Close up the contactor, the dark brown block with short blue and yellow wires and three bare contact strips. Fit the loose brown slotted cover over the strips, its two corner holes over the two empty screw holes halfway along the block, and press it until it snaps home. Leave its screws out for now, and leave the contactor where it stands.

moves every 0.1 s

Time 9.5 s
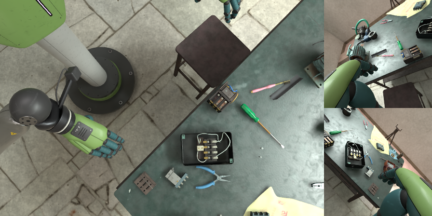C583 R460661254499600500585500447096t515488623i521606624m504606625r487607622l472604602e371652235 L541666349500600500415500553096t515512623i521394624m504394625r487393622l472396602e503659436

hold
Lm500502500
Li498500500m500519499r500511501l500502501
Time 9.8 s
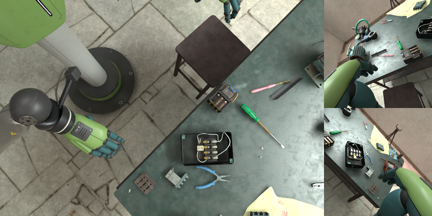C583 R460661254499600500585500447096t515488623i521606624m504606625r487607622l472604602e371652235 L541666349500600500415500553096t515512623i521394624m504396625r487394622l472396602e503659436

Li496500500m500544485r500542494l502524507
Li495500500m501555462r502563467l506554496
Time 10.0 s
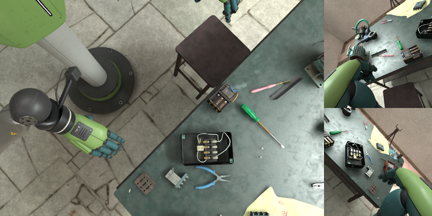C583 R460661254499600500585500447096t515488623i521606624m504606625r487607622l472604602e371652235 L541666349500600500415500553085t515512623i518395624m504429617r487424620l473412608e503659436

Lm502540457r503550448l507560468
Li498500500m502517470l505537455
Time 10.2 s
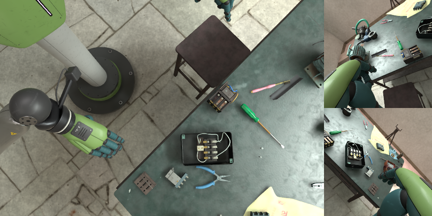C583 R460661254499600500585500447096t515488623i521606624m504606625r487607622l472604602e371652235 L541666349500600500415500553072t515512623i516396624m505455585r490460580l478459586e503659436

Lm501503488l501510465
Lm500501494l500500486
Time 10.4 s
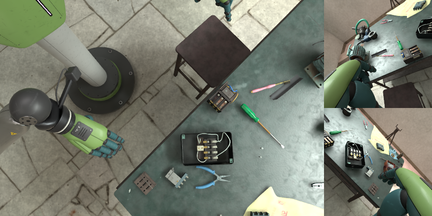C583 R460661254499600500585501447096t515488623i521606624m504606625r487607622l472604602e371652235 L541666349500600500415500553072t515512623i515395624m506456579r490461571l478461564e503659436

Lm500500495r500499495l500499495
Ll501499497
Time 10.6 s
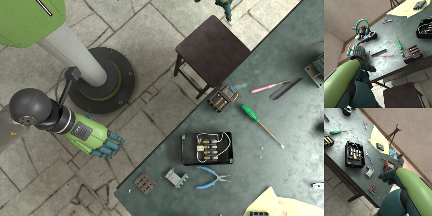C583 R460661254499600500585501447096t515488623i521606624m504606625r487607622l472604602e371652235 L541666349500600500415500553072t515512623i515395624m506457575r490460568l479461561e503659436

Lr500500498l501500498e501509495
Lr500500499l500500499e502515491
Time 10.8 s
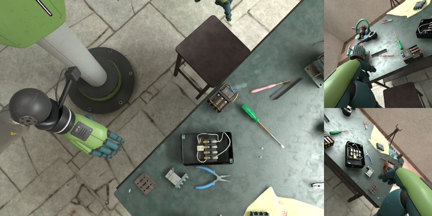C583 R460661254499600500585501447096t515488623i521606624m504606625r487607622l472604602e371652235 L541666349500600500415500553072t515512623i515394624m506456574r490460567l479461560e503660435

Le503516490
Le502517489
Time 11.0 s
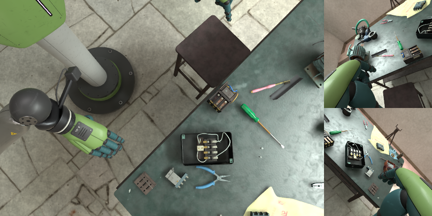C583 R460661254499600500585501447096t515488623i521606624m504606625r487607622l472604602e371652235 L541666350500600500415500553072t515512623i515394624m506456574r490460566l479461560e504664433

Le502518487
L500501500e502519486
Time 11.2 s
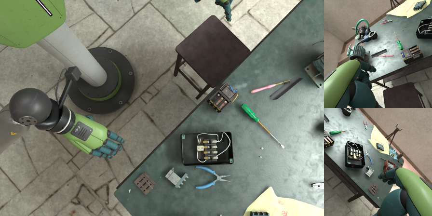C583 R460661254499600500585501447096t515488623i521606624m504606625r487607622l472604602e371652235 L541666349500600500415500553072t515512623i515394624m506456574r490460566l479461560e505668430

Le502520484
Le502520481
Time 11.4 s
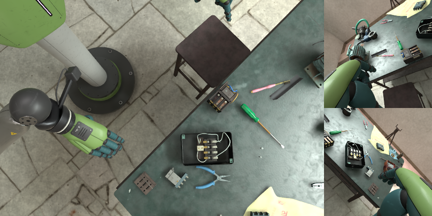C583 R460661254499600500585501447096t515488623i521606624m504606625r487607622l472604602e371652235 L541666350500600500415500553072t515512623i515394624m506456574r490460566l479461560e505672427

R499500499 L499501497t500497501i500503501e502516483
R493500497 L495503488499501501500t500495501i500504501e504501493
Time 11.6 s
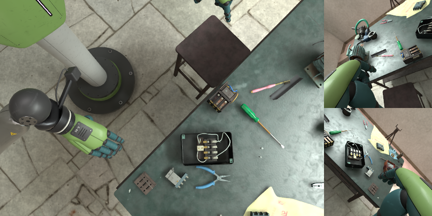C583 R460661254499600500585501447096t515488623i521606624m504606625r487607622l472604602e371652235 L541667348500600500415500553070t515511623i515396624m506456574r490460566l479461560e506676423

R485499495 L491504477498502501500i500504501e505482504
R479498492 L487507466498502501500t500496501i500503501e509471505
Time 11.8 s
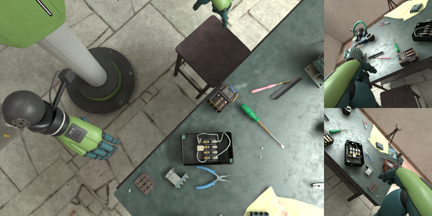C583 R456661252499600500585500447096t515488623i521606624m504606625r487607622l472604602e368652234 L538668342499600499416500554065t515507624i515399625m506456574r490460566l479461560e507673424

R475498490 L484509458497501502500e512475494
R473498489 L482510455496501502500e513492478
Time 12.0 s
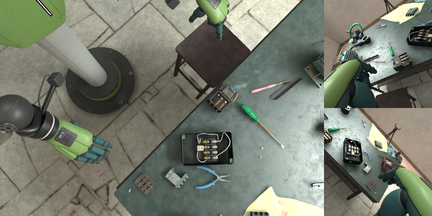C583 R450660250499600500585500447096t515488623i521606624m504606625r487607622l472604602e363653233 L535670333498600497416500555063t515506625i515400626m506456574r490460566l479461560e509666423

R472498489 L482511454496502502500e512510464
R472498488 L482512453497502502500e510520455
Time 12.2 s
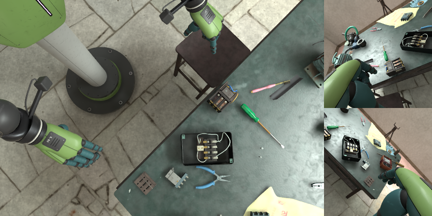C583 R444660247499600500585500447096t515488623i521606624m504606625r487607622l472604602e357654231 L531673323496600494417500556062t515506625i515400626m506456574r490460566l479461560e512668415

R473498489 L482512453497502502500e506522453
R472498489 L481512453497502502500
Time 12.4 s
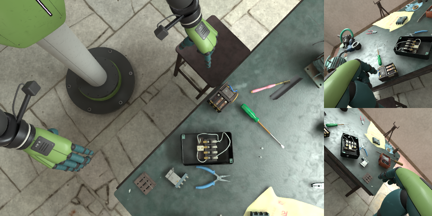C583 R440659245499600500585500447096t515488623i521606624m504606625r487607622l472604602e351654231 L528675315495600493418500557062t515506625i515400626m506456574r490460566l479461560e514673404

R473498489 L481512454497502501500
R477498490 L482512455496502501500
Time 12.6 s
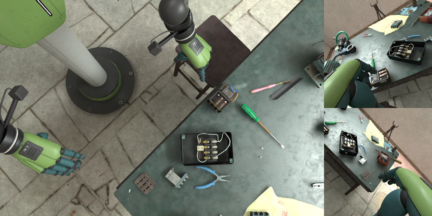C583 R432659242499600500585500447096t515488623i521606624m504606625r487607622l472604602e344654231 L523678302494599490419501559062t515506625i515400626m506456574r490460566l479461560e514677394

R481499493 L483513455496502502500
R486499495 L482514454497502502500
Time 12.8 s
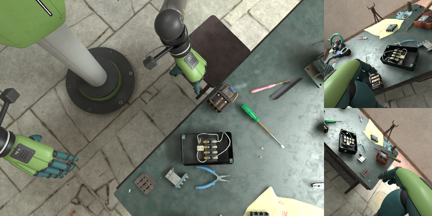C583 R429659241499600500585500447096t515488623i521606624m504606625r487607622l472604602e340655231 L519681292492599488420501560062t515506625i515400626m506456574r490460566l479461560e513681385

R491499496 L482514455497502502500
R496499498 L482514455497502501500
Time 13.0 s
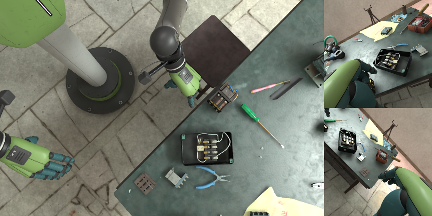C583 R427658240499600500585501447096t515488623i521606624m504606625r487607622l472604602e338655231 L515684282490598486421501561062t515506625i515400626m506456574r490460566l479461560e512683377

R499500500 L482515455497502501500
L482515454496502502500
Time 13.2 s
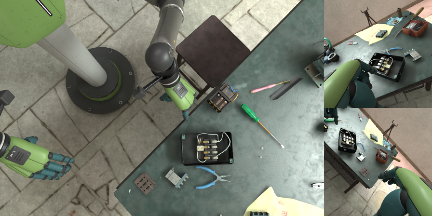C583 R427659240499600500585501447096t515488623i521606624m504606625r487607622l472604602e337655231 L511687271489598484422501562062t515506625i515400626m506456574r490460566l479461560e509685369

L482516455496501502500
L483516456496501501500
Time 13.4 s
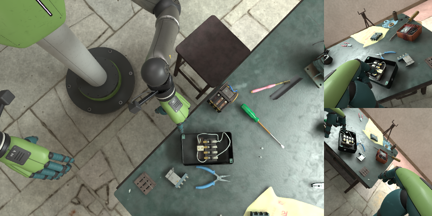C583 R427659240499600500585501447096t515488623i521606624m504606625r487607622l472604602e338655231 L507691262487597481422502563062t515506625i515400626m506456574r490460566l479461560e506687361

L483517456497502501500
L482518456497502502500
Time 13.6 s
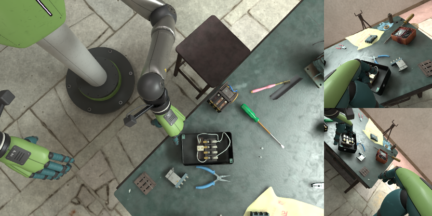C583 R427659240499600500585501447096t515488623i521606624m504606625r487607622l472604602e338655231 L504694252486597480424502564062t515506625i515400626m506456574r490460566l479461560e503689354

L482518456496502502500
L483519457496502501500
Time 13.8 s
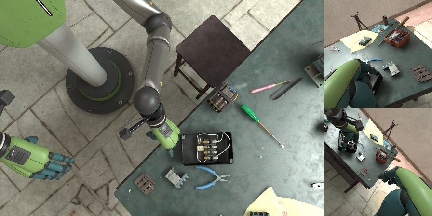C583 R427659240499600500585501447096t515488623i521606624m504606625r487607622l472604602e338655231 L500698242484596478425503566062t515506625i515400626m506456574r490460566l479461560e498690347

L484521458496501501500
L484523457497501502500
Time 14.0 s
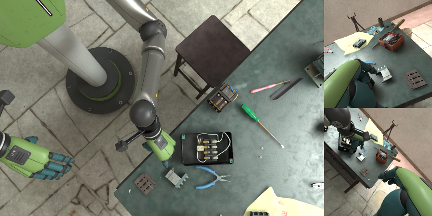C583 R427659240499600500585501447096t515488623i521606624m504606625r487607622l472604602e338655231 L496703232483595476425503566062t515506625i515400626m506456574r490460566l479461560e494690341

L484524459497502502500e481499475
L484526460496502502500e481498477
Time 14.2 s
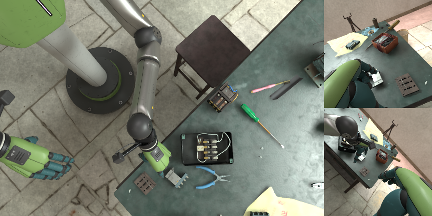C583 R427659240499600500585501447096t515488623i521606624m504606625r487607622l472604602e338655231 L493708223481595474427504568062t515506625i515400626m506456574r490460566l479461560e490690335

L485528461496501502500
L486533463496501502500
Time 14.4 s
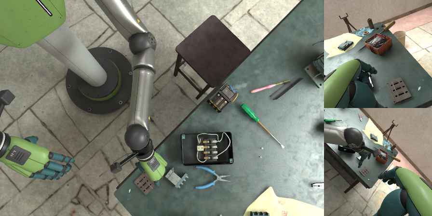C583 R427659240499600500585501447096t515488623i521606624m504606625r487607622l472604602e338655231 L489715214479594472427504568062t515506625i515400626m506456574r490460566l479461560e485689330

L488535468496501501500
L491534477
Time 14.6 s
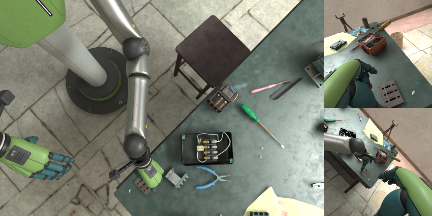C583 R427659240499600500585501447096t515488623i521606624m504606625r487607622l472604602e338655231 L487722208478593470428505569062t515506625i515400626m506456574r490460566l479461560e479689325

L495530485498500500500
L498523493
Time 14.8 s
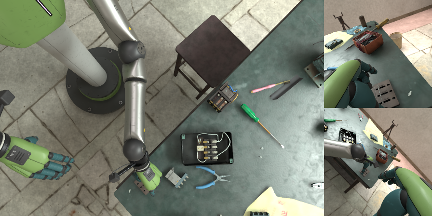C583 R427659240499600500585501447096t515488623i521606624m504606625r487607622l472604602e338655231 L486728205478593470428506569062t515506625i515400626m506456574r490460566l479461560e476689323

L500517498
L500509499500500500500
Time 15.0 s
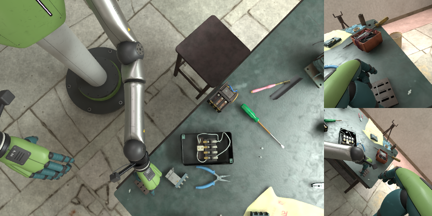C583 R427659240499600500585501447096t515488623i521606624m504606625r487607622l472604602e338655231 L485731205478593469428506569062t515506625i515400626m506456574r490460566l479461560e474690322

hold
hold
hold
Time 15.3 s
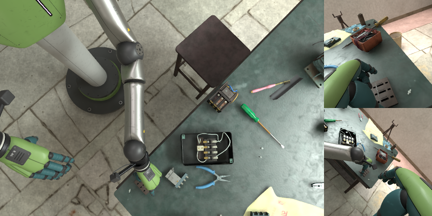C583 R427659240499600500585501447096t515488623i521606624m504606625r487607622l472604602e338655231 L485731205478593469428506569062t515506625i515400626m506456574r490460566l479461560e474690322

hold
L500501500
L500502499
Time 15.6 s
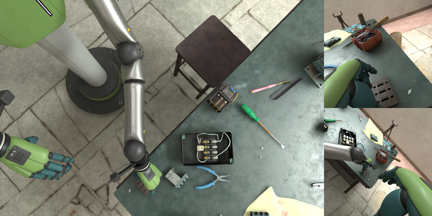C583 R427659240499600500585501447096t515488623i521606624m504606625r487607622l472604602e338655231 L486731205478593469428506569062t515506625i515400626m506456574r490460566l479461560e474690322

L499504498
L499504497e500496497
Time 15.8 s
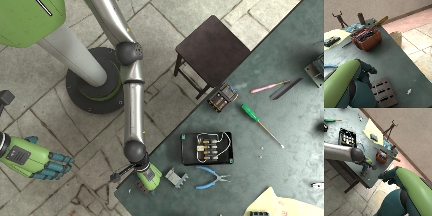C583 R427659240499600500585501447096t515488623i521606624m504606625r487607622l472604602e338655231 L485733204478593470428506569062t515506625i515400626m506456574r490460566l479461560e474690322

L499504497500499500500e502495497
L500504498e502496498
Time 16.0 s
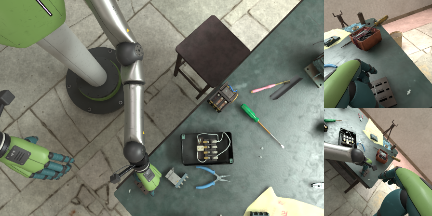C583 R427659240499600500585501447096t515488623i521606624m504606625r487607622l472604602e338655231 L485734203478593469428506569062t515506625i515400626m506456574r490460566l479461560e474689321

L499504499e502497499
L500505500
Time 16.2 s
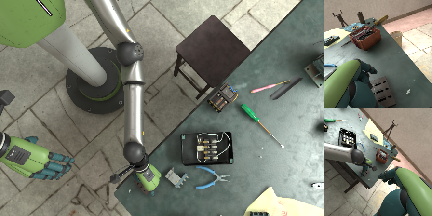C583 R427659240499600500585501447096t515488623i521606624m504606625r487607622l472604602e338655231 L485734203478593469428506569062t515506625i515400626m506456574r490460566l479461560e474688321

L501505500
L500505500
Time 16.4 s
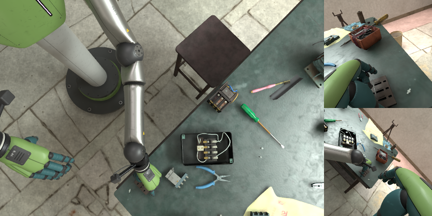C583 R427659240499600500585501447096t515488623i521606624m504606625r487607622l472604602e338655231 L485736203478593469428506569062t515506625i515400626m506456574r490460566l479461560e474688321

L499505500
L500506500
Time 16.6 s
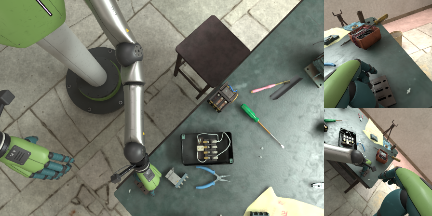C583 R427658240499600500585501447096t515488623i521606624m504606625r487607622l472604602e338655231 L485736203478593469428506569063t515506625i515400626m506456574r490460566l479461560e474688321

L500500500
hold
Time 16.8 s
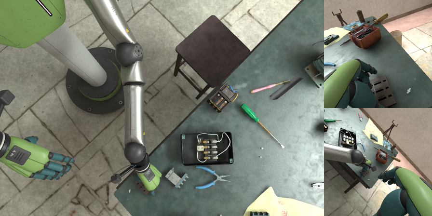C583 R427659240499600500585501447096t515488623i521606624m504606625r487607622l472604602e338655231 L485736203478593470428505569063t516506625i515400626m506456574r490460566l479461560e474688320

hold
hold
hold
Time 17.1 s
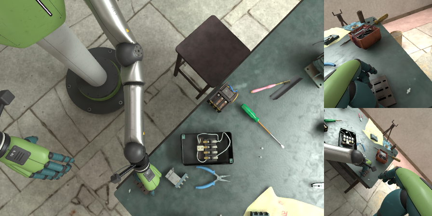C583 R427659240499600500585501447096t515488623i521606624m504606625r487607622l472604602e338655231 L485736203478593470428505569063t515506625i515400626m506456574r490460566l479461560e474688321

hold
L500499500501501502500t500497500i500502500
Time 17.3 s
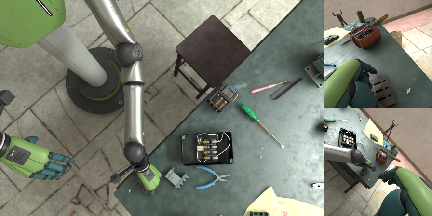C583 R427659240499600500585501447096t515488623i521606624m504606625r487607622l472604602e338655231 L485736203478593470428505569062t515506625i515400626m506456574r490460566l479461560e474688321

L500498500503502503500t500491500i500508500e503492496
Lt500490499i500510499e503492497
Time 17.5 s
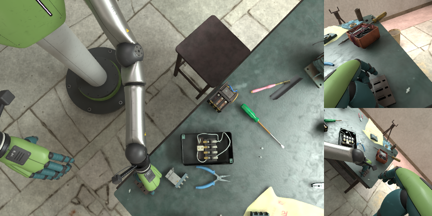C583 R427659240499600500585501447096t515488623i521606624m504606625r487607622l472604602e338655231 L485735203475593472429502570053t515500625i515407626m506456574r490460566l479461560e474686320

L501498500t500491499i500509499
Lt500490500i500510500
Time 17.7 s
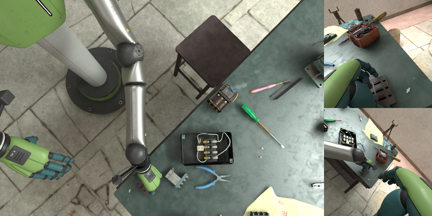C583 R427659240499600500585501447096t515488623i521606624m504606625r487607622l472604602e338655231 L485735203475593472429502570046t515495624i516411625m506456574r490460566l479461560e475686320

Lt499488500i499513500
Lt500488500i500512500
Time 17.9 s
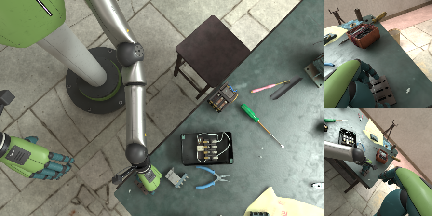C583 R427659240499600500585501447096t515488623i521606624m504606625r487607622l472604602e338655231 L485735203475593472429502570035t515488625i515419626m506456574r490460566l479461560e475686320

Lt500497500i500502500
Lt500495500i501506500m500500497r500500497l500500498
Lt500493499i501508499l501500497
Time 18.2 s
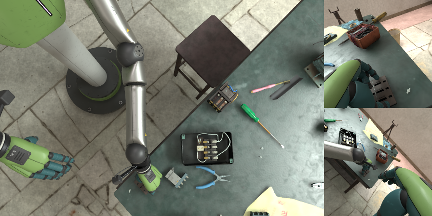C583 R427659240499600500585501447096t515488623i521606624m504606625r487607622l472604602e338655231 L485735203475593472429502570034t516487625i515419626m506456573r490460565l478461559e475686320

Lm500500497r500500497
Lm500500497r500500497l501499497
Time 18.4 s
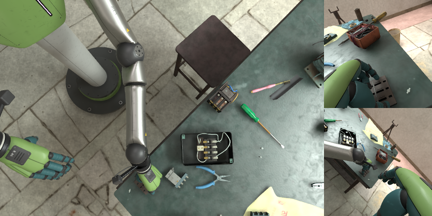C583 R427659240499600500585501447096t515488623i521606624m504606625r487607622l472604602e338655231 L485735203475593472429502570034t516487624i515419625m506456571r490460563l479461557e475686320

Lm500500497r500500497
L499499500m500500497r500500497l500500498
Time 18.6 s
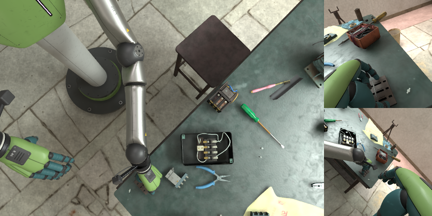C583 R427659240499600500585501447096t515488623i521606624m504606625r487607622l472604602e338655231 L485735203475593472429502570034t516487624i515419625m506456569r490460561l479460555e475686320

L500496500m500500497r500500497l500500498
L501490501
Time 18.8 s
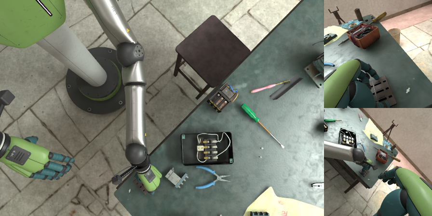C583 R427659240499600500585501447096t515488623i521606624m504606625r487607622l472604602e338655231 L485735204475593473429502570034t516487624i515419625m506456567r490460560l479460554e475686320

L503483503m500500497r500499498l500499498
L509477509
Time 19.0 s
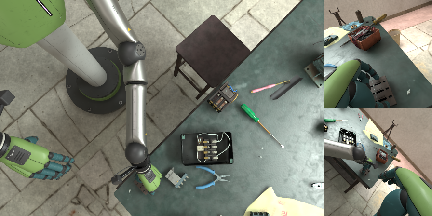C583 R427659240499600500585501447096t515488623i521606624m504606625r487607622l472604602e338655231 L486731204475593472429502570034t516487624i515419625m506456566r491460558l479460553e477685321

L516474515
L523474524m500499498r499499499l500499498
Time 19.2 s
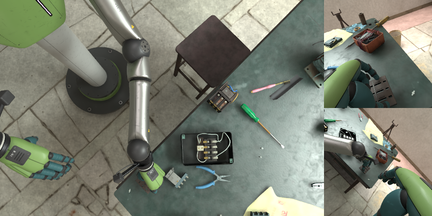C583 R427659240499600500585501447096t515488623i521606624m504606625r487607622l472604602e338655231 L489725207475593472428502570034t516487624i515420625m506456564r491459558l479459552e481686324

L528477530
L532481534
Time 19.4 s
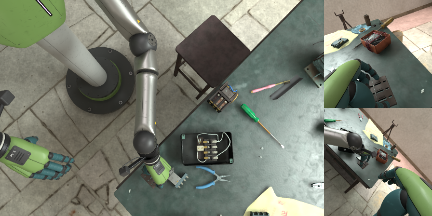C583 R427659240499600500585501447096t515488623i521606624m504606625r487607622l472604602e337655231 L495720214476593472428502570035t516487624i515420625m506455563r490459557l478459551e487687330

L533484535r500499499e529500532
L534488536e528499533
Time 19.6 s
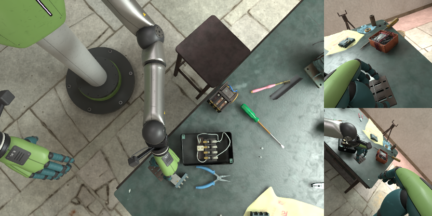C583 R427659240499600500585501447096t515488623i521606624m504606625r487607622l472604602e337655231 L502717222475593472428502570035t516487624i515420625m506455563r490458557l478458551e493687337

L534490536e524500534
L533492536500501501500e521500533
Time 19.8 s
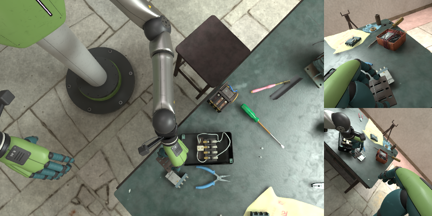C583 R427659240499600500585501447096t515488623i521606624m504606625r487607622l472604602e337655231 L509714230475593472428502570035t516487624i515420625m506455563r490458556l478458551e499687345

L534494536e520498534
L535496537
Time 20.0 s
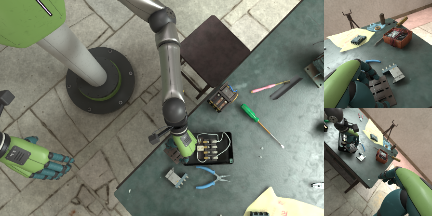C583 R427659240499600500585501447096t515488623i521606624m504606625r487607622l472604602e337655231 L516713238475593472429502570035t516487624i515420625m506455563r490458556l478458551e503687352

L535496537
L535497537
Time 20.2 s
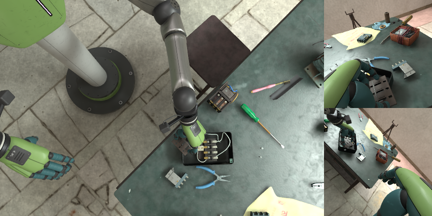C583 R427659240499600500585501447096t515488623i521606624m504606625r487607622l472604602e337655231 L524712246475593472429502570035t516487624i515420625m506455563r490458556l478458551e506686360

L534499536500500500500
L534500536
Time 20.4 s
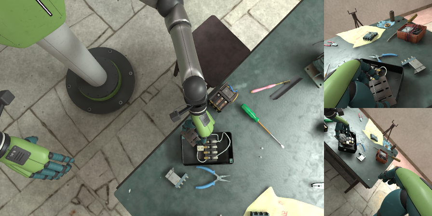C583 R427659240499600500585501447096t515488623i521606624m504606625r487607622l472604602e337655231 L531712254475593472429501570035t516487624i515420625m506455563r490458556l478458551e509686367

L534502537
L534503537
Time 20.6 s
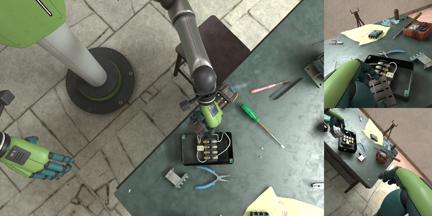C583 R427659240499600500585501447096t515488623i521606624m504606625r487607622l472604602e337655231 L539712263475593472429502570035t516487624i515420625m506455563r490458556l478458551e510685374

L535504537e507492530
L534507536e506492527
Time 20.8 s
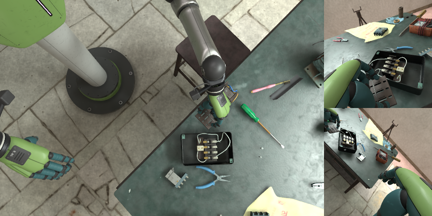C583 R427659240499600500585501447096t515488623i521606624m504606625r487607622l472604602e337655231 L546713271474593472429501570035t516487624i515420625m506455563r490458556l478458551e512683380

L532509534
L526511528
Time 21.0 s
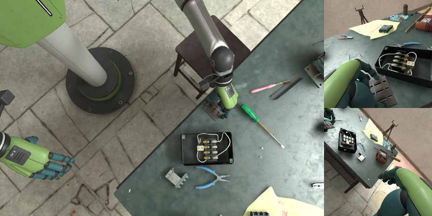C583 R427659240499600500585501447096t515488623i521606624m504606625r487607622l472604602e337655231 L553715279474593473429501570035t516487624i515420625m506455563r490458556l478458551e513682386

L520511521
L513511513
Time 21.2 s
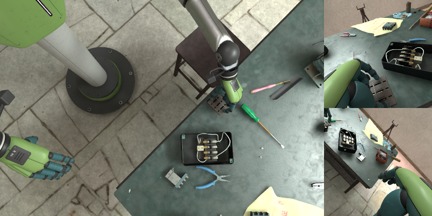C583 R427659240499600500585501447096t515488623i521606624m504606625r487607622l472604602e337655231 L558718283474593472429501570035t516487624i515420625m506455563r490458556l478458551e513682388

L507511508
hold
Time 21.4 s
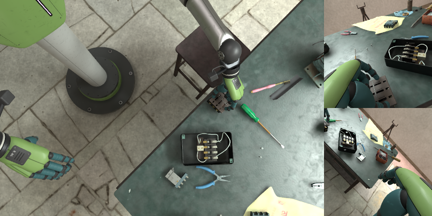C583 R427659240499600500585501447096t515488623i521606624m504606625r487607622l472604602e337655231 L559720285474593473429501570035t516487624i515420625m506455563r490458556l478458551e512682389

hold
hold
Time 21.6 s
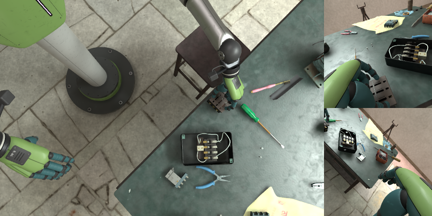C583 R427659240499600500585501447096t515488623i521606624m504606625r487607622l472604602e338655231 L560720285474593473429501570035t516487624i515420625m506455563r490458556l478458551e512682389

L500501500
L499502501
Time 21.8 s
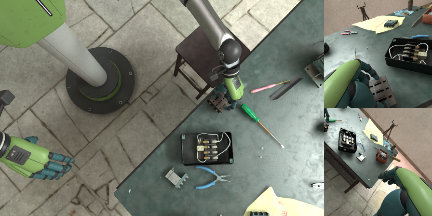C583 R427659240499600500585501447096t515488623i521606624m504606625r487607622l472604602e338655231 L560721286474593473429501570035t516487624i515420625m506455563r490458556l478458551e512682389

L499503501
L500502501500499500500
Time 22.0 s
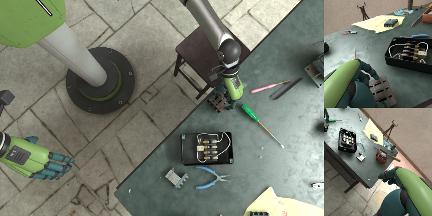C583 R427659240499600500585501447096t515488623i521606624m504606625r487607622l472604602e338655231 L559721286474593473429501570035t516487624i515420625m506455563r490458556l478458551e512682390

L500503501
L500504501
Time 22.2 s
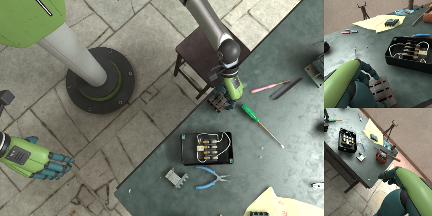C583 R427659240499600500585501447096t515488623i521606624m504606625r487607622l472604602e338655231 L559722286475593473428501570035t516487624i515420625m506455563r490458556l478458551e512683390

L500504500
L500503500
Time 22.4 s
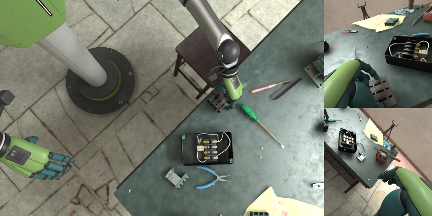C583 R427659240499600500585501447096t515488623i521606624m504606625r487607622l472604602e338655231 L559723286475593472428501570035t516487624i515420625m506455563r490458556l478458551e512683390

L501502501
hold
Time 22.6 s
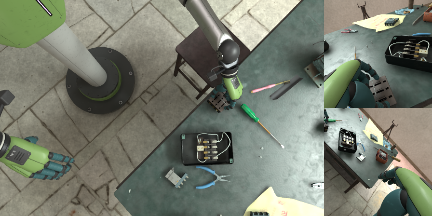C583 R427659240499600500585501447096t515488623i521606624m504606625r487607622l472604602e338655231 L560723286475593472428501570035t516487624i515420625m506455563r490458556l478458551e512683390

L501502501
L501503501
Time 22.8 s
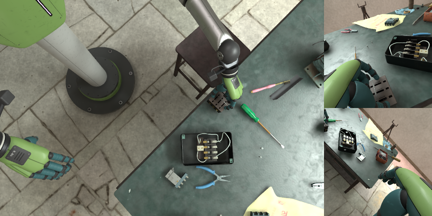C583 R427659240499600500585501447096t515488623i521606624m504606625r487607622l472604602e338655231 L560723286474593472428501570035t517487624i515420625m506455563r490458556l478458551e512683390

L501504501
hold
L500500500
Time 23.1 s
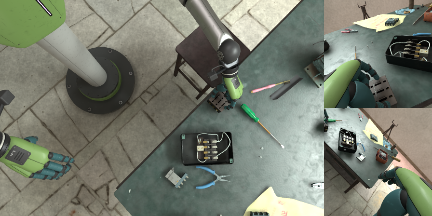C583 R427659240499600500585501447096t515488623i521606624m504606625r487607622l472604602e338655231 L560723286474593472428501570035t517487624i516420625m506455563r490458556l478458551e512683390

hold
hold
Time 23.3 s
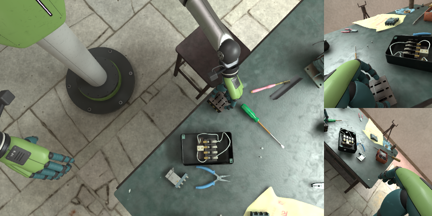C583 R427659240499600500585501447096t515488623i521606624m504606625r487607622l472604602e338655231 L560723287474593473428501570035t517487624i515420625m506455563r490458556l478458551e512683390

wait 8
Lt499495500i500506500m500500501r500499500l500500501
Lt499504501i500496501m500501505r500501502l501502502
Lt499514501i500486501m500499507r500501505l501502505
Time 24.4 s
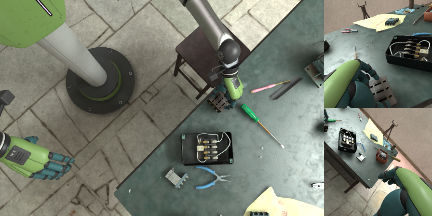C583 R427659240499600500585501447096t515488623i521606624m504606625r487607622l472604602e338655231 L560723286475593472428501570035t516487625i515420626m506456565r490458557l478459551e512683390

Lt499517500i500482500m500501509r500502509l501502507
Lt499517499i500487499m500501507r500501507l500501506
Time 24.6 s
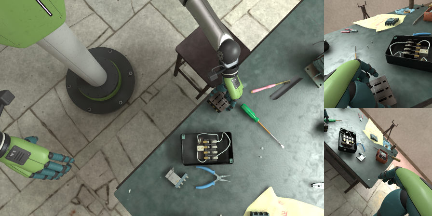C583 R427659240499600500585501447096t515488623i521606624m504606625r487607622l472604602e338655231 L560723286474593473428501570053t516499625i515407626m506456570r490459562l479461556e512683390

Lt499507499m500501504
L500496500t500501499
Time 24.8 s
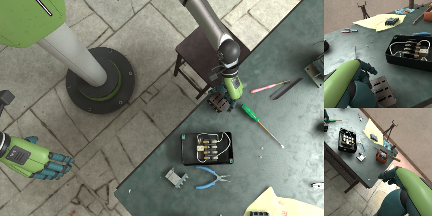C583 R427659240499600500585501447096t515488623i521606624m504606625r487607622l472604602e338655231 L560723286475593473428501570062t515506625i515402626m506457574r490460565l479461559e512683390

L500489501r500500501l500500501
L499479502
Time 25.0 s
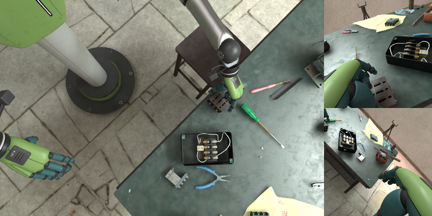C583 R427659240499600500585501447096t515488623i521606624m504606625r487607622l472604602e338655231 L560721287475593472428501570061t515505624i515402626m506457574r490460566l478461559e512683390

L497469502
L496462504
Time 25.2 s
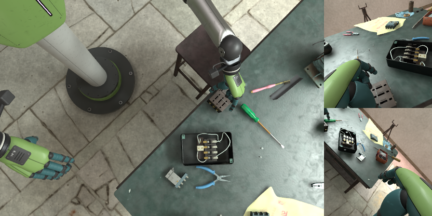C583 R427659240499600500585501447096t515488623i521606624m504606625r487607622l472604602e338655231 L559715287475593472428501570061t515505624i515401625m506457574r490460566l478461560e513680391

L493458507
L492460509
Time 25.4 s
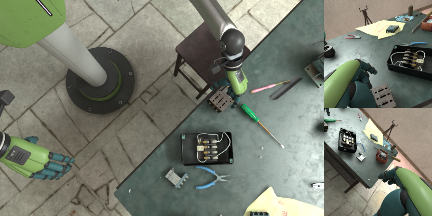C583 R427659240499600500585501447096t515488623i521606624m504606625r487607622l472604602e338655231 L558708288475593472428501570061t515505624i515401625m506457574r490460566l478461560e514677393

L492468509
L494480506
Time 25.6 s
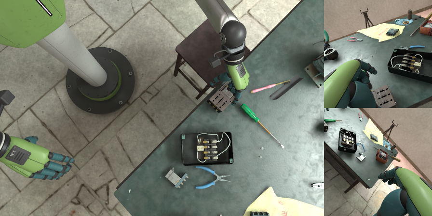C583 R427659240499600500585501447096t515488623i521606624m504606625r487607622l472604602e338655231 L556698290475593472428501570061t515505624i515401625m506457574r490460566l478461560e515675396

L497491502
hold
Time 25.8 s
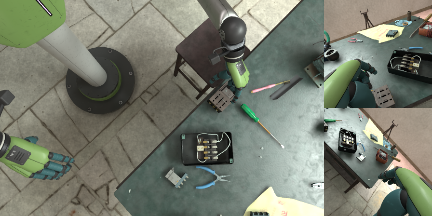C583 R427659240499600500585501447096t515488623i521606624m504606625r487607622l472604602e338655231 L555696291475593472428501570061t515505624i515401625m506457574r490460566l478461560e515674396

hold
hold
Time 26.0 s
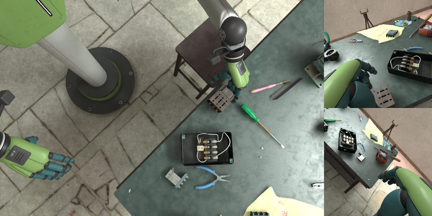C583 R427659240499600500585501447096t515488623i521606624m504606625r487607622l472604602e338655231 L555696291475593472428501570061t515505624i515401625m506457574r490460566l478461560e515674396

hold
hold
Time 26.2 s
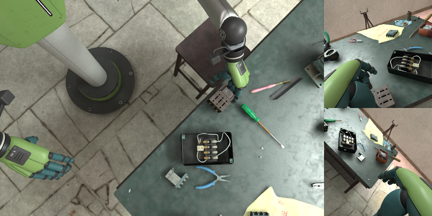C583 R427659240499600500585501447096t515488623i521606624m504606625r487607622l472604602e338655231 L555696291475593472428501570061t515505624i515401625m506457574r490460566l478461560e515674396

hold
hold
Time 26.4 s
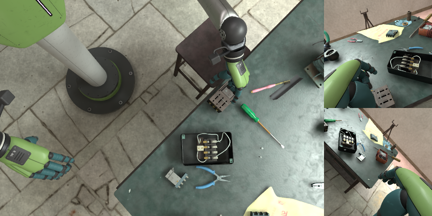C583 R427659240499600500585501447096t515488623i521606624m504606625r487607622l472604602e338655231 L555696291475593472428501570061t515505624i515401625m506457574r490460566l478461560e515674396

hold
hold
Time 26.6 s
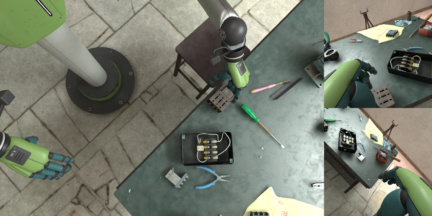C583 R427659240499600500585501447096t515488623i521606624m504606625r487607622l472604602e338655231 L555696291475593472428501570061t515505624i515401625m506457574r490460566l478461560e515674396

done
